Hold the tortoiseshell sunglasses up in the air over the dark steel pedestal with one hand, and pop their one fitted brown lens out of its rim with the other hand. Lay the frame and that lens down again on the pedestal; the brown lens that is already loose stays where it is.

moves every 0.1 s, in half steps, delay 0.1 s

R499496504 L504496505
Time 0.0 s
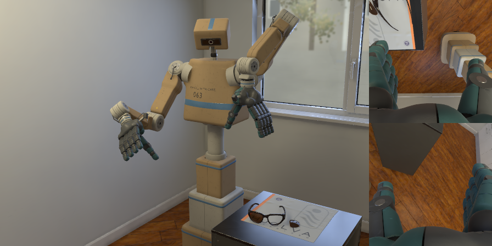C514 R450635669546564439455458421156t500404681i543593684m514593684r486593684l457593684e455624779 L567603655499600500422500562157t500597680i543407683m514407683r486407683l457407683e619493705

L502496507
R500496503 L499496504500498503500
L496496505501494506500
L494498505501490508500
L489498505502488511500
L485498504502484514500
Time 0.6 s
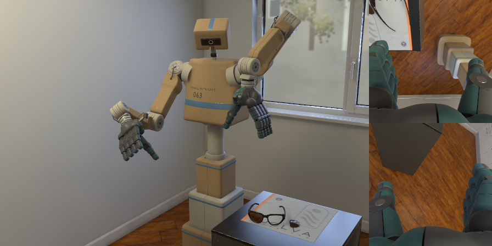C514 R450635669546564439455458421156t500404681i543593684m514593684r486593684l457593684e455624779 L566603654496600501419496559157t500597680i543407683m514407683r486407683l457407683e621495704

L480496500505480516500
L477496501507476520500
L474494498508472523500
L472492494508470526500
L470490493510466530500
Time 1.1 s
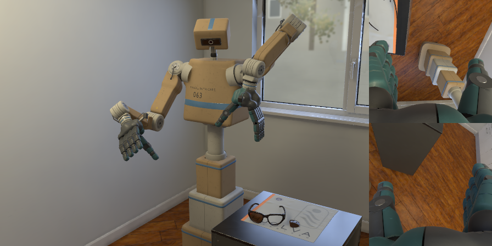C514 R450635669546564439455458421156t500404681i543593684m514593684r486593684l457593684e455624779 L558603653476597504410476538157t500597680i543407683m514407683r486407683l457407683e626499702

L470488490514462532500
L471484486518460533500
L470480480520456534500
L471476479522452538500
L476472472525450541500
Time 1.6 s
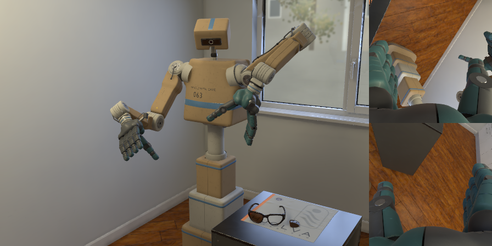C514 R450635669546564439455458421156t500404681i543593684m514593684r486593684l457593684e455624779 L547600646445584503416446496157t500597680i543407683m514407683r486407683l457407683e636510699

L482472467529450541500
L488470462534448542500
L495470456537446544500
L504470451542444548500e544580498
L516472447546444549500
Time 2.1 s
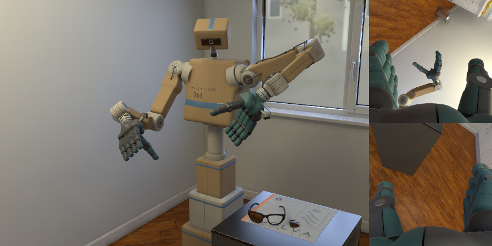C514 R450635669546564439455458421156t500404681i543593684m514593684r486593684l457593684e455624779 L541593634419559493453430446157t500597680i543407683m514407683r486407683l457407683e648526697

L527478443549446551500
L537486440554446552500
L543494438557446554500
L551502433560446557500
L552492419557442561500
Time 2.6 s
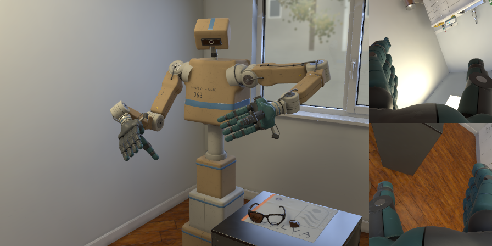C514 R451635669546564439455458421156t500404681i543593684m514593684r486593684l457593684e455624779 L549590611409522465529472409157t500597680i543407683m514407683r486407683l457407683e657550699

L539462402542442558500
L523438401530446550500
L514438413531450543500
L507454430536456542500
L496472448540462540500
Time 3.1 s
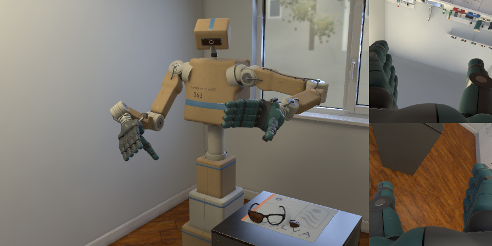C514 R450635669546564439455458421156t500404681i543593684m514593684r486593684l457593684e455624779 L556580582431504428569532435157t500597680i543407683m514407683r486407683l457407683e656572697

L480490466546472536500
L459502485551482532500
L436510505555490530500
L414510526555498526500
L405508542556506519500
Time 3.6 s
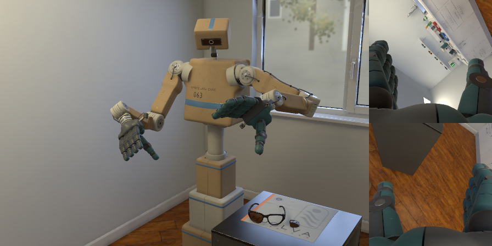C514 R451635669546564439455458421156t500404681i543593684m514593684r486593684l457593684e455624779 L546582575442523421561576477157t500597680i543407683m514407683r486407683l457407683e642586688

L434510536551506508500
L505518506546496492500
L578524478541484478500
L621522470539478471500
L630514482539476471500
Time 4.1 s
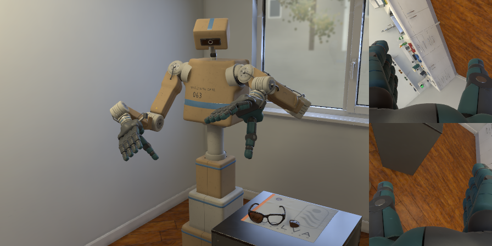C514 R450635669546564439455458421156t500404681i543593684m514593684r486593684l457593684e455624779 L545589576449558436564575517157t500597680i543407683m514407683r486407683l457407683e629585678

L626504498537478473500
L617492509533484472500
L610478519528496469500
L603466526525508466500
L594460534524514468500
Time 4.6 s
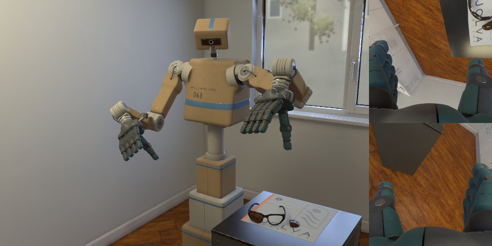C514 R450635669546564439455458421156t500404681i543593684m514593684r486593684l457593684e455624779 L578589577476586455578545544157t500597680i543407683m514407683r486407683l457407683e628572674

L587460544526516472500
L575464550528516479500
L549480548531510485500
L504512532526494492500
L460542508519478494500
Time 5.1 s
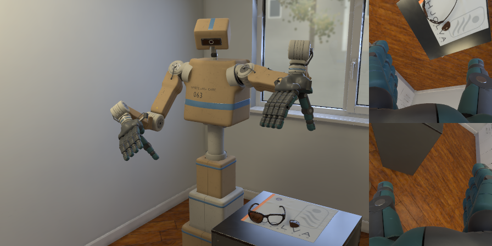C514 R451635669546564439455458421156t500404681i543593684m514593684r486593684l457593684e455624779 L597582588488598481589519541157t500597680i543407683m514407683r486407683l457407683e622561671

R498498503 L442552495512472494500
L439548495508474496500
L446540500505476496500
L449534505505478496500
L452530507505482496500
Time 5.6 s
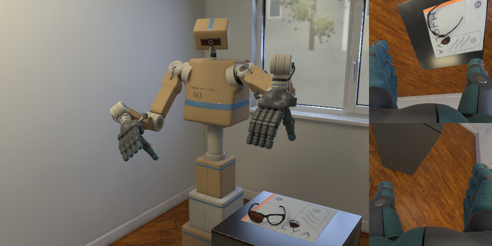C514 R450635669546564439455458421156t500404681i543593684m514593684r486593684l457593684e455624779 L581595586495599491577510563157t500597680i543407683m514407683r486407683l457407683e606567666

L457526508504484495500
L460522508502486497500
L465516507502490497500
L473512510501492496500
L477510511500492497500
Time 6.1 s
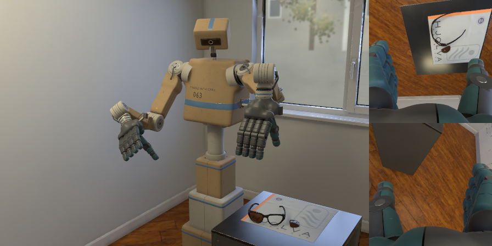C514 R450635669546564439455458421156t500404681i543593684m514593684r486593684l457593684e455624779 L570602587499600494568504573157t500597680i543407683m514407683r486407683l457407683e595570664

L484506508500494500500
L490502507500496500500
L495498506500498500500
hold
L500496507
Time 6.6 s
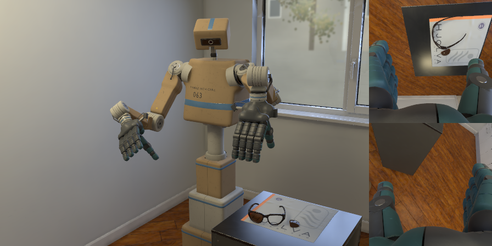C514 R450635669546564439455458421156t500404681i543593684m514593684r486593684l457593684e455624779 L567604587501600495565503576157t500597680i543407683m514407683r486407683l457407683e591572664

hold
hold
L501506508t500495500i500505500m500505500r500505500l500505500
L501520508t500490500i500510500m500510500r500510500l500510500
L502540507t500488500i500512500m500512500r500512500l500512500
L501558506t500490500i500511500m500511500r500511500l500511500
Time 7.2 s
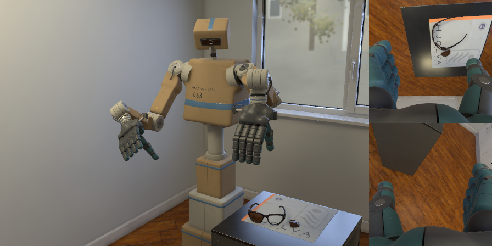C514 R450635669546564439455458421156t500404681i543593684m514593684r486593684l457593684e455624779 L567608587501600495565503576151t500590681i543414684m514414684r486414684l457414684e592573664

L500572507t500490499i500511500m500511500r500511500l500511500
L501580508t500490500i500511500m500511500r500511500l500511500
L503584510t500490500i500511500m500511500r500511500l500511500
L501584508t500490500i500511500m500511500r500511500l500511500
L501584508t500490500i500511500m500511500r500511500l500511500
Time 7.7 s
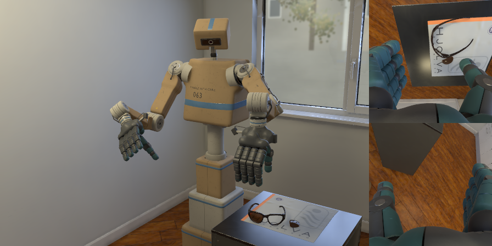C514 R450635669546564439455458421156t500404681i543593684m514593684r486593684l457593684e455624779 L567631588501600495565503576119t500576681i543431684m514431684r486431684l457431684e594585667

L501582508t500490500i500511500m500511500r500511500l500511500
L500574510t500490500i500511500m500511500r500511500l500511500
L501560508t500490500i500511500m500511500r500511500l500511500
L501542508t500490500i500511500m500511500r500511500l500511500
L502522507t500490500i500512500m500512500r500512500l500512500
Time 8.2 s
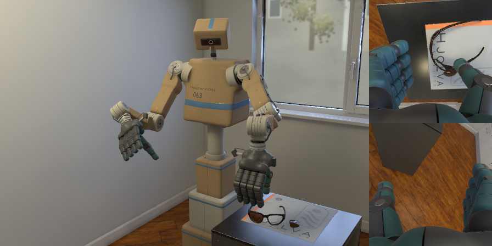C514 R450635669546564439455458421156t500404681i543593684m514593684r486593684l457593684e455624779 L567651588501600495565503576092t500564681i543446684m514446684r486446684l457446684e594594671

L501506506t500490500i500512500m500512500r500512500l500512500
L501498506498500499500t500489499i500512499m500512499r500512499l500512499
Lt500489499i500511499m500511499r500511499l500511499
Lt500489500i500506500m500506500r500506500l500506500
Lt500488500i500504500m500504500r500504500l500504500
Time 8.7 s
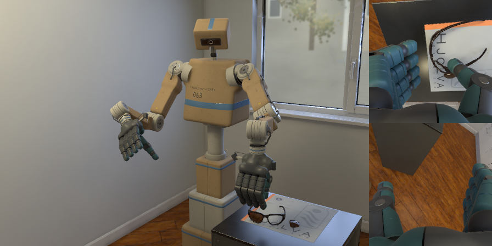C514 R450635669546564439455458421156t500404681i543593684m514593684r486593684l457593684e455624779 L567654588501600495565503576058t500549680i543465683m514465683r486465683l457465683e594595671

Lt500488500
L500494507t500497499i500502500m500502500r500502500l500502500
L500490510t500488497i500506499m500506499r500506499l500506499
L500490510t500496500i500501500m500501500r500501500l500501500
Lt500491498i500503499m500503499r500503499l500503499
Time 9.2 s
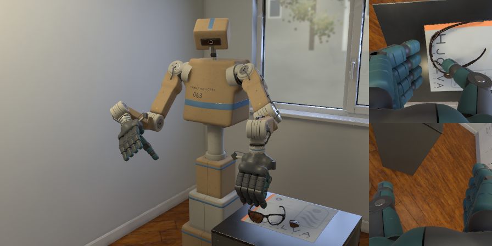C514 R450635669546564439455458421156t500404681i543593684m514593684r486593684l457593684e455624779 L567654589501600495565503576041t500537679i543470683m514470683r486470683l457470683e594596672

Lt500500501i500497500m500497500r500497500l500497500
hold
Lt500502501i500499501m500499501r500499501l500499501
L498500506t500496501i500504501m500504501r500504501l500504501
L496512505
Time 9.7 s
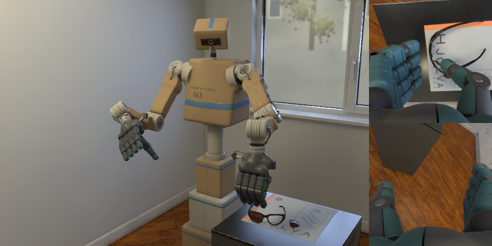C514 R450635669546564439455458421156t500404681i543593684m514593684r486593684l457593684e455624779 L567654589501600495565503576041t500535680i543469683m514469683r486469683l457469683e594596672

L495530504499502502500t500495500i500505500m500505500r500505500l500505500
L492544501499504502500t500495500i500506500m500506500r500506500l500506500
L493550502t500495500i500506500m500506500r500506500l500506500
L496548505t500495500i500505500m500505500r500505500l500505500
L500542507t500495500i500506500m500506500r500506500l500506500
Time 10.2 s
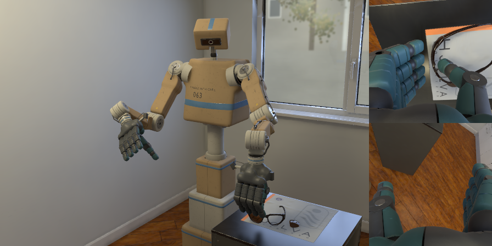C514 R450635669546564439455458421156t500404681i543593684m514593684r486593684l457593684e455624779 L565664587500600495566504575027t500529680i543476684m514476684r486476684l457476684e590597672

L500532507t500495500i500506500m500506500r500506500l500506500
L500520507t500495500i500505500m500505500r500505500l500505500
L501508508t500495500i500506500m500506500r500506500l500506500
Lt500495500i500505500m500505500r500505500l500505500
Lt500495500i500506500m500506500r500506500l500506500
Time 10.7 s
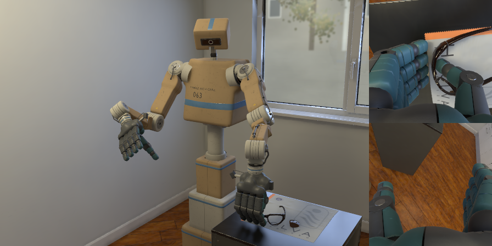C514 R450635669546564439455458421156t500404681i543593684m514593684r486593684l457593684e455624779 L565673587500600495566504575011t500522680i543486684m514486684r486486684l457486684e586598672

Lt500495500i500506500m500506500r500506500l500506500
L501494508t500495500
Lt500495500
Lt500495500
Lt500498499i500502499m500502499r500502499l500502499
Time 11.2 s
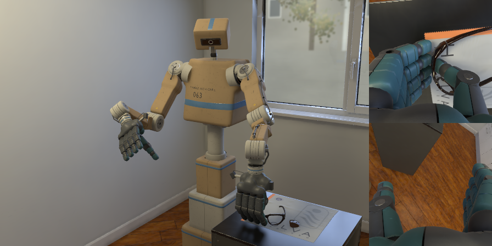C514 R450635669546564439455458421156t500404681i543593684m514593684r486593684l457593684e455624779 L565673587500600494566504575000t500517681i543492684m514492684r486492684l457492684e586598672

Lt500495497i500503498m500504498r500504498l500503498
Lt500491496i500505498m500505498r500505498l500505498
Lt500491496
L501490508t500491496
L501486508
L501472508m500504498r500504498
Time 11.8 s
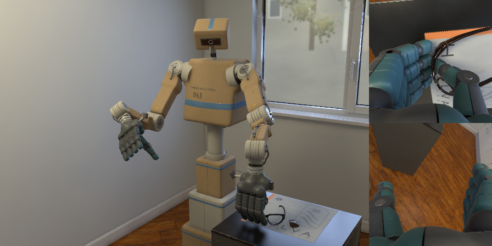C514 R450635669546564439455458421156t500404681i543593684m514593684r486593684l457593684e455624779 L565673587500600494566504575000t500515680i543493683m514493683r486493683l457493683e586598672

L500456507
L499442504
L500436507
L501442508
L501458508
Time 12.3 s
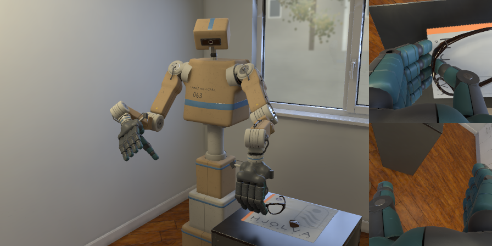C514 R450635669546564439455458421156t500404681i543593684m514593684r486593684l457593684e455624779 L565661587500600494566504575000t500515680i543493683m514493683r486493683l457493683e590597672

L501476508
hold
L501494506
hold
hold
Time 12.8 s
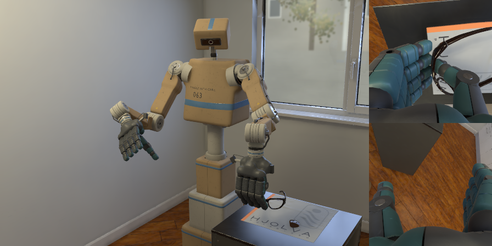C514 R450635669546564439455458421156t500404681i543593684m514593684r486593684l457593684e455624779 L565657587500600494566504575000t500515680i543493683m514493683r486493683l457493683e592596672

Rt500503500i500497500m500497500r500497500l500497500 L498482506500496503500t500488495i500505498m500506498r500506498l500505498
Rt500508500i500491500m500491500r500491500l500491500 L497468508501490506500t500479490i500510496m500510496r500510496l500510496
Rt500511500i500488500m500488500r500488500l500488500 L494446508501480508500t500472484i500513494m500513494r500513494l500513494
Rt500510499i500489499m500489499r500489499l500489499 L490430510502472511500t500472484
Rt500510499i500489500m500489500r500489500l500489500 L486412509501466516500
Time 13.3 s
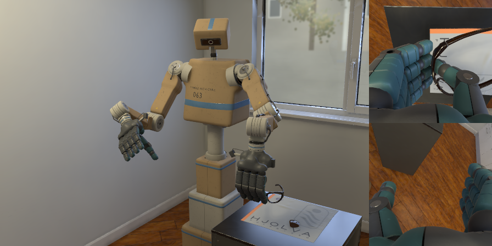C514 R450635669546564439455458421148t500411681i543584684m514584684r486584684l457584684e455624779 L564651588497600495560506580000t500515679i543494683m514494683r486494683l457494683e594594671

R500494503t500510499i500489500m500489500r500489500l500489500 L486404509503462520500
R506486499496498502500t500510499i500488500m500488500r500488500l500488500 L486400509503460520500
R512472494489496505500t500511500i500489500m500489500r500489500l500489500 L485400511503460520500
R522448487480492510500t500511500i500489500m500489500r500489500l500489500 L485400511505460521500
R533424479472488514500t500511500i500489500m500489500r500489500l500489500 L485400511505460521500
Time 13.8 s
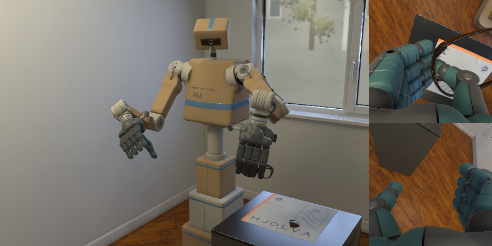C514 R452631668546562437458453423113t500427681i543566684m514566684r486566684l457566684e455624779 L559624590481598493523511597000t500514679i543494683m514494683r486494683l457494683e602587669

R541404471465484517500t500511500i500489500m500489500r500489500l500489500 L485400511503460520500
R546396467460482518500t500511500i500489500m500489500r500489500l500489500 L486402512504462518500
R548390466459482519500t500511500i500488500m500488500r500488500l500488500 L486402509504462518500
R548390466457482521500t500511500i500488500m500488500r500488500l500488500 L483400510503460520500
R546390464457480521500t500511500i500488500m500488500r500488500l500488500 L483402513503460520500
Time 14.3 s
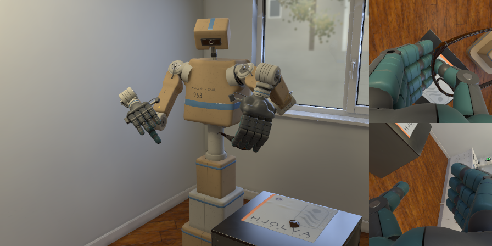C514 R464604658548546425480422440081t500441681i543548684m514548684r486548684l457548684e460621772 L555597592467593486483509598000t500514679i543494683m514494683r486494683l457494683e608577668

R546390464459480519500t500512500i500488500m500488500r500488500l500488500 L485402514503462520500
R546390464457482518500t500512500i500487500m500487500r500487500l500487500 L483402513503462520500
R548390466457482518500t500512500i500494500m500494500r500494500l500494500 L483402513503460520500
R548390466459482519500t500512500i500494500m500494500r500494500l500494500 L483402513503460520500
R546390464459482519500t500512500 L483402513503462520500
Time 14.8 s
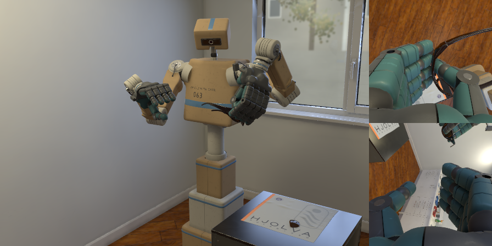C514 R477576648555527421504405470052t500455681i543533684m514533684r486533684l457533684e461612762 L551574594459588476450501587000t500514679i543494683m514494683r486494683l457494683e611567667

R546390464457482518500t500504499i500496499m500496499r500496499l500496499 L483402513503462520500
R546390464457482518500t500513496i500493498m500493498r500493498l500493498 L483402513503462520500
R546390464457482521500t500505500i500499500m500499500r500499500l500499500 L483402513504462518500
R545390466459482519500t500508499i500497500m500497500r500497500l500497500 L481404513504462518500
R540400470461484516500t500499501i500503501m500503501r500503501l500503501 L482414514503466517500
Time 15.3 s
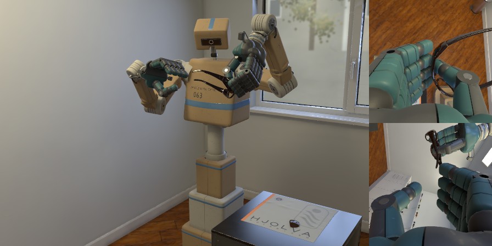C514 R490546636566508425525404512033t500468679i543527683m514527683r486527683l457527683e461593750 L547547596455581462423486562000t500514679i543494683m514494683r486494683l457494683e608557665

R533414475468488514500t500499500 L486428512501470513500
R525438483477492511500t500498501 L491448508500480510500
R515462493485496507500i500501500m500501500r500501500l500501500 L494468508500488507500
R504482501 L498484506
R501492506498500499500
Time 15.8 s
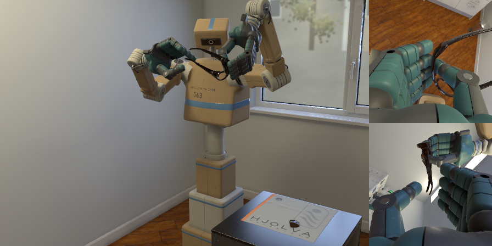C514 R499526629574498433534415540036t500467680i543529684m514529684r486529684l457529684e461574743 L543530597456576452412475541000t500514679i543494683m514494683r486494683l457494683e600549664

hold
hold
hold
hold
R501496508
R502494511
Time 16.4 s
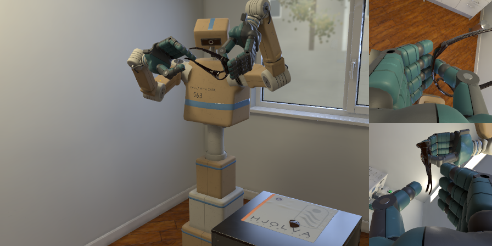C514 R499526629574497433533415540036t500467680i543529684m514529684r486529684l457529684e461574743 L543530597456576452412476542000t500514679i543494683m514494683r486494683l457494683e600549664

R501494513
hold
hold
hold
R506496502t500503500i500497500m500497500r500497500l500497500 L501496506
R511498498t500505500i500495500m500495500r500495500l500495500 L504494505
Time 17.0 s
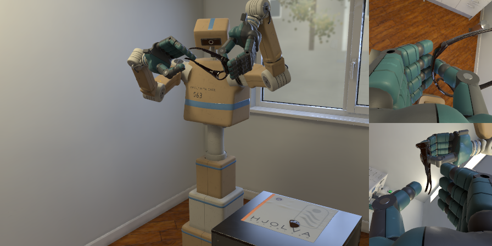C514 R499526630574497433533415540036t500467680i543529684m514529684r486529684l457529684e461574743 L543530597456576452412476542000t500514679i543494683m514494683r486494683l457494683e600549664

R522498491t500505500i500495500m500495500r500495500l500495500 L506494505500500503500
R530498483t500505500i500495500m500495500r500495500l500495500 L505494506
R534498478t500505500i500495500m500495500r500495500l500495500 L505496506499500502500
R532498476t500505500i500495500m500495500r500495500l500495500
R530498480t500505500i500495500m500495500r500495500l500495500 L498496506t500473485m500513493r500513493
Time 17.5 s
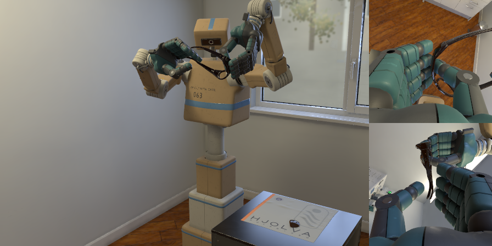C514 R506526623574497433533415541022t500473680i543521684m514521684r486521684l457521684e466570741 L545530597455575452413475542000t500514679i543494683m514494683r486494683l457494683e602549664

R526496485t500505500i500495500m500495500r500495500l500495500
R516496495499500502500t500505500i500495500m500495500r500495500l500495500
R509496504t500505500i500495500m500495500r500495500l500495500
R504496508t500505500i500495500m500495500r500495500l500495500
Rt500505500i500495500m500495500r500495500l500495500
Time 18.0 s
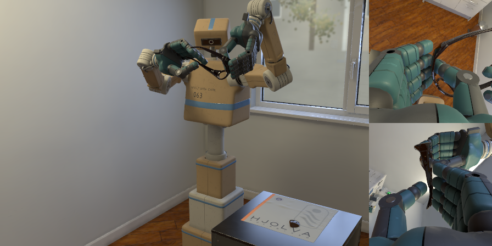C514 R511526618574497433534415541010t500479680i543515684m514515684r486515684l457515684e470563739 L544530597455575452413475542000t500514679i543494683m514494683r486494683l457494683e602549664

Rt500505500i500495500m500495500r500495500l500495500
R502498511t500505500i500495500m500495500r500495500l500495500
Rt500505500i500497500m500497500r500497500l500497500
Rt500504498i500498499m500498499r500498499l500498499
Rt500513493i500495497m500495497r500495497l500495497
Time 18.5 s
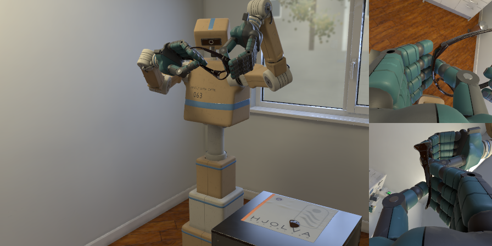C514 R511526618574497433534415541000t500485681i543508684m514508684r486508684l457508684e470563739 L544530597455575452413475542000t500514679i543494683m514494683r486494683l457494683e602549664

Rt500522488i500491495m500490495r500491495l500491495
Rt500527484i500488494m500488494r500488494l500488494 L502496504
R499496512500500500500t500525486 L511498498
Rt500523487i500489495m500489495 L522500491
Rt500522488 L529500487
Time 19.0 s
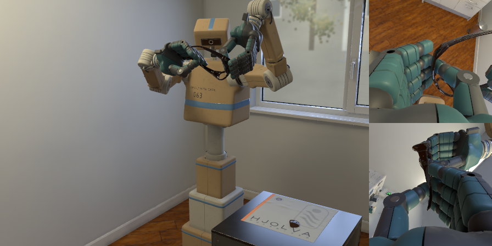C514 R512526618575497433533415541000t500491677i543506682m514506682r486506682l457506682e470563739 L544530597454575452413475543000t500515679i543495683m514495683r486494683l457495683e602549664

L532500486
Rt500522488 L517498497
R499498512
L501494506500498500500
Rr500490496
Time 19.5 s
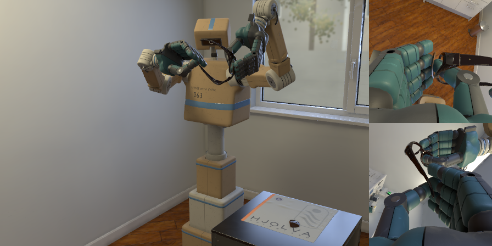C514 R511526618574497433533415541000t500493677i543505682m514505682r486505682l457505681e470564739 L549531594455575452413475542000t500515679i543495682m514495682r486495682l457495682e605549665

Rt500514493i500495498m500495498r500495498l500495498 L502496504
Rt500501500i500502500m500502500r500501500l500502500
Rt500491503i500507501m500507501r500507501l500507501
Rt500485503i500512501m500511501r500511501l500512501
Rt500480503i500516501m500511500r500511500l500516501
Rt500479502i500518501m500518501r500518501l500518501
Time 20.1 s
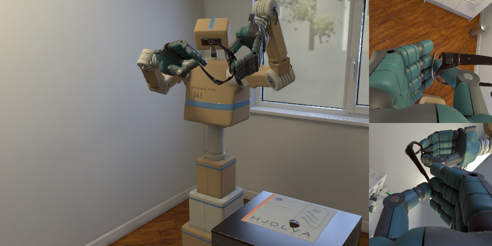C514 R511526618574497433534415541000t500487679i543512683m514512683r486512683l457512683e470564739 L549531594455575452413475541000t500515679i543495682m514495682r486495683l457495682e605549665

Rt500478501i500519501m500519501r500519501l500519501
Rt500479500i500520500m500520500r500520500l500520500
Rt500479500i500519500m500519500r500519500l500519500
Rt500479500i500519500m500519500r500519500l500519500
Rt500479500i500518500m500518500r500518500l500518500
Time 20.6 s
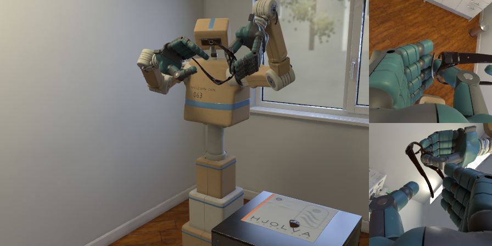C514 R511526618574497433534415541049t500461681i543537684m514537684r486537684l457537684e470563739 L549531594455575452413474541000t500515679i543495682m514495682r486495683l457495682e605549665

Rt500481500i500516500m500516500r500516500l500516500
Rt500488500
hold
hold
hold
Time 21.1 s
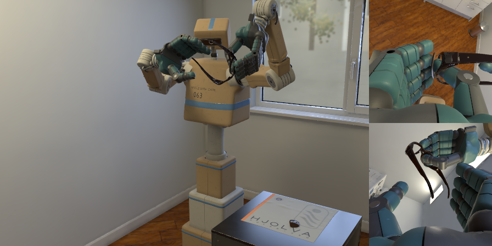C514 R511526618574497433534415541096t500438681i543560684m514560684r486560684l457560684e470563739 L549531594455575452413474541000t500515679i543495682m514495682r486495683l457495682e605549665

hold
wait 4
R497496515 L502504507500498500500
R490498520 L506516509503496500500
R480498530 L515536511504494501500
R469498539 L522556511506490499500
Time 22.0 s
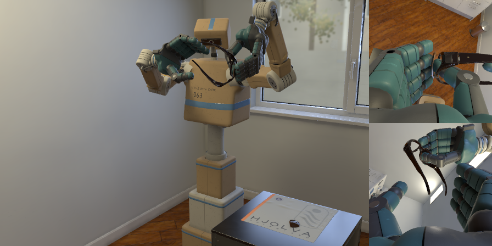C514 R509526620574497433534415541099t500436681i543561684m514561684r486561684l457561684e469565739 L550534595456576452412474539000t500515679i543495682m514495682r486495683l457495682e606550665

R458500546 L527574515507486500500
R454504553502500501500 L530586517510482500500
R451514556504504505500 L534592518512482501500
R452524559504506508500 L535592516512484501500
R452536562506508512500 L535592516510484500500
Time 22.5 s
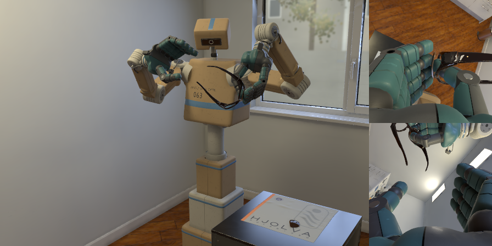C514 R498528631573500431536415539099t500436681i543561684m514561684r486561684l457561684e461577744 L556555597463580453407472525000t500515679i543495682m514495682r486495683l457495682e623560671

R452546562509510514500 L534592515511482498500
R451550563508512516500 L534590515511482498500
R449552562510512517500 L534590515510482500500
R452552562510512517500 L535592516510482500500
R453550560510512517500 L535592516511482498500
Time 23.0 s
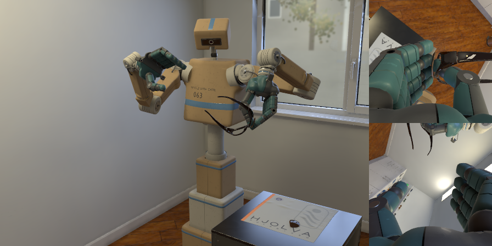C514 R484542647563514424551418527099t500436681i543561684m514561684r486561684l457561684e454593753 L565582600471585455405471506000t500515679i543495682m514495682r486495683l457495682e639564680

R456548557511512515500 L534592518511484498500
R460542550509510514500 L533592516510484500500
R472532539507508510500 L534592515510482500500
R480520527505504506500 L534592515511482498500
R489508515 L534592515511482498500
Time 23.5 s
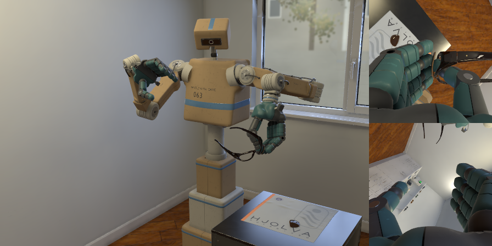C514 R472555661551528419564425514099t500436681i543561684m514561684r486561684l457561684e449603762 L575612603479590461405472485000t500515679i543495682m514495682r486495683l457495682e646570687

R498500506502500501500 L533592516510482500500
L533592516510482500500
L533590516511484498500
L529580514508486499500
L525566513506486499500
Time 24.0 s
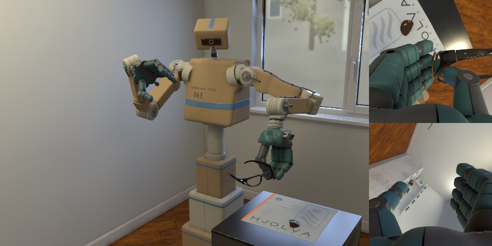C514 R472556661551530419565425513099t500436681i543561684m514561684r486561684l457561684e449603763 L584639606485594468409474467000t500515679i543495682m514495682r486495683l457495682e647584691

L516542512506490499500
L508522509504494498500
L504506505
hold
R499496504
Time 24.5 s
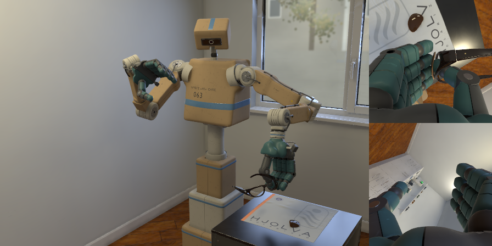C514 R472556661551530419565425513099t500436681i543561684m514561684r486561684l457561684e448603763 L587649607488595470411477460000t500515679i543495682m514495682r486495683l457495682e646592694

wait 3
R498498503 L500496503
L502496501
R498496503
hold
hold
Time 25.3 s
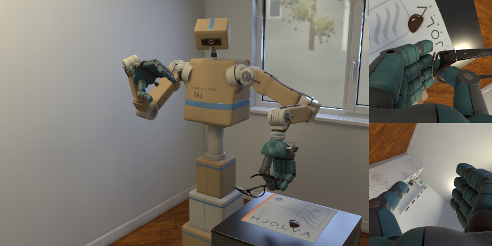C514 R471556661551530419565425513099t500436681i543561684m514561684r486561684l457561684e448603763 L587649607488595470411477460000t500515679i543495682m514495682r486495683l457495682e645592693

hold
L502506504504500501500
L500520503510500503500
L499540502519500501500
L502554501524500501500
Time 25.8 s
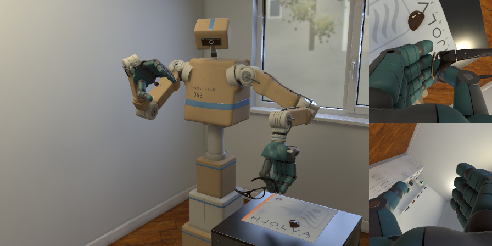C514 R471556661551530419565425513099t500436681i543561684m514561684r486561684l457561684e448603763 L587653607487596476412478459000t500515679i543495682m514495682r486495683l457495682e643594693

L500558503524500501500
L499554504520500500500
L498542506511500498500
L501532506
L501524506
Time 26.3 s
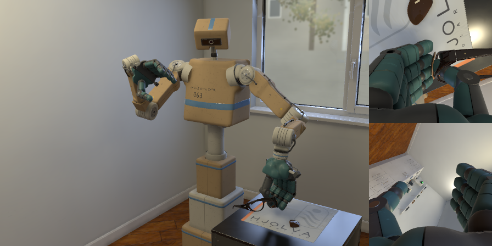C514 R471556661551530419565425513099t500436681i543561684m514561684r486561684l457561684e448603763 L587668606487599494411486456000t500515679i543495682m514495682r486495683l457495682e629604688

L502522504
L500514503
L500506503500500500500
L500500503
hold
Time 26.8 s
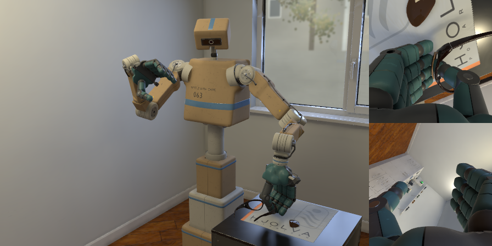C514 R471556661551530419565425513099t500436681i543561684m514561684r486561684l457561684e448603763 L587673606487599494411486456000t500515679i543495682m514495682r486495683l457495682e627607689

hold
Lt500496499i500488502m500488502r500488502l500488502
Lt500499500i500490501m500490501r500490501l500490501
Lt500501500i500486503m500486503r500486503l500486503
Li500483503m500483503r500483503l500483503
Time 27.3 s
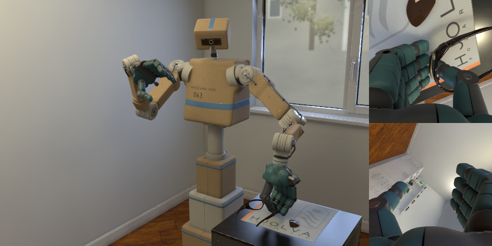C514 R471556661551530419565425513099t500436681i543561684m514561684r486561684l457561684e448603763 L587673606487599494411486456002t500513679i543486684m514486684r486486684l457486684e627607689

Lt500501500i500483503m500483503r500483503l500483503
Li500486501m500486501r500486501l500486501
Li500488500m500487500r500487500l500488500
Li500488499m500488499r500488499l500488499
Li500488499m500488499r500488499l500488499
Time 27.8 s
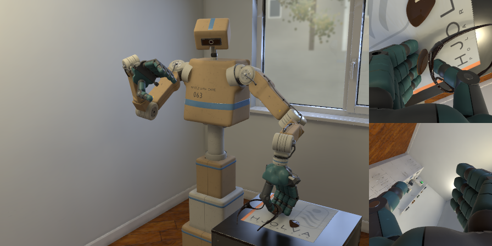C514 R471556661551530419565425513099t500436681i543561684m514561684r486561684l457561684e448603763 L587673606487599494411486456025t500514679i543463687m514463687r486463687l457463687e627607689

Li500488499m500488499r500488499l500488499
Li500487498m500487498r500487498l500487498
Li500487498m500487498r500487498l500487498
L499496504i500489498m500489498r500489498l500489498
hold
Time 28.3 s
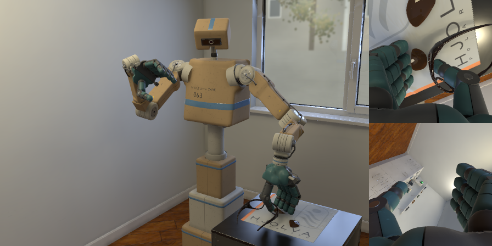C514 R471556661551530419565425513099t500436681i543561684m514561684r486561684l457561684e448603763 L587673606487599494411486456043t500514679i543446685m514446685r486446685l457446685e627607689

hold
hold
hold
hold
L499488502t500523502i500520500m500520500r500520500l500520500
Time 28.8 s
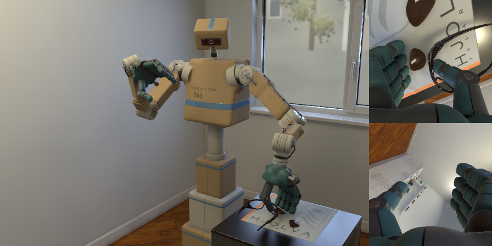C514 R471556661551530419565425513099t500436681i543561684m514561684r486561684l457561684e448603763 L587673606487599494411486456049t500514679i543439683m514439683r486439683l457439683e627607689

L496482499t500534502i500514500m500514500r500514500l500514500
L488474493t500532501
L482472487
L477474481
L475480479
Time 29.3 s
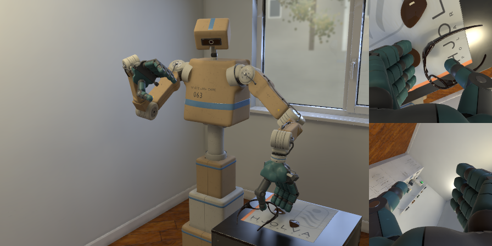C514 R471556661551530419565425513099t500436681i543561684m514561684r486561684l457561684e448603763 L584669603487599494411486456067t500546681i543453684m514453684r486453684l457453684e625606687

L474488481
L476494482t500501500
L476494482
L477494483
L484494488
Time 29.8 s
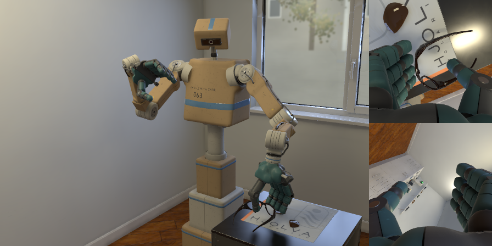C514 R471556661551530419565425513099t500436681i543561684m514561684r486561684l457561684e448603763 L578667597487599494411486456070t500549680i543453683m514453683r486453683l457453683e614604681

L489496495
L496494499
hold
hold
L504490505t500503500i500498500m500498500r500498500l500498500
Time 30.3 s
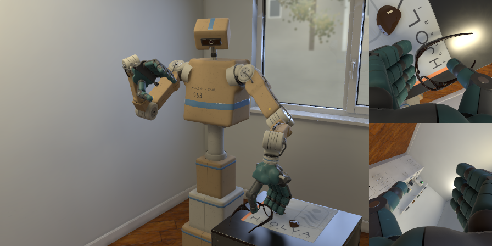C514 R471556661551530419565425513099t500436681i543561684m514561684r486561684l457561684e448603763 L575667595487599494411486456070t500549680i543453683m514453683r486453683l457453683e610604679

L505480506497500500500t500508500i500493500m500493500r500493500l500493500
L507460510490500500500t500514500i500487500m500487500r500487500l500487500
L509440512482498501500t500517500i500484500m500484500r500484500l500484500
L506422509473498503500t500519500i500482500m500482500r500482500l500482500
L502410507466500502500t500520500i500482500m500482500r500482500l500482500
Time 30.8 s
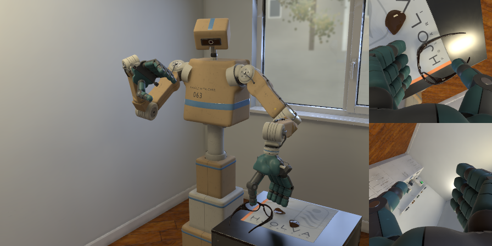C514 R471556661551530419565425513099t500436681i543561684m514561684r486561684l457561684e448603763 L576660596487598486412483457093t500560681i543441684m514441684r486441684l457441684e619603682

L501410506466500502500t500521500i500482500m500482500r500482500l500482500
L501418506469500502500t500519500i500484500m500484500r500484500l500484500
L499438504479502502500t500517501i500482500m500482500r500482500l500482500
L500462503486502502500t500510501
L499480502t500508499
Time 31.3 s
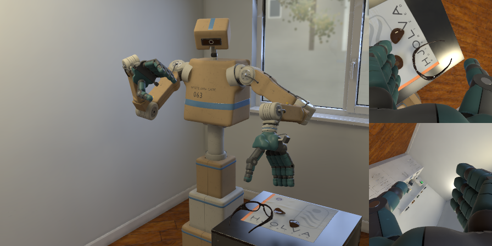C514 R471556661551530419565425513099t500436681i543561684m514561684r486561684l457561684e448603763 L576638597486590458412470464153t500589682i543411684m514411684r486411684l457411684e637595688

L500492503t500506499
hold
hold
hold
hold
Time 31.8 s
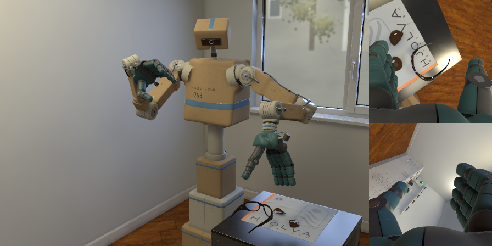C514 R471556661551530419565425513099t500436681i543561684m514561684r486561684l457561684e448603763 L576637597486589457412469465157t500597680i543407684m514407684r486407684l457407684e639593689

hold
hold
hold
hold
hold
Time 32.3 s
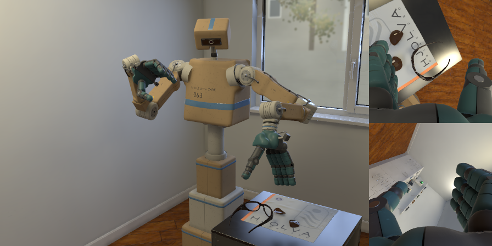C514 R471556661551530419565425513099t500436681i543561684m514561684r486561684l457561684e448603763 L576637597486589457412469465157t500597680i543407684m514407684r486407684l457407684e639593689

done
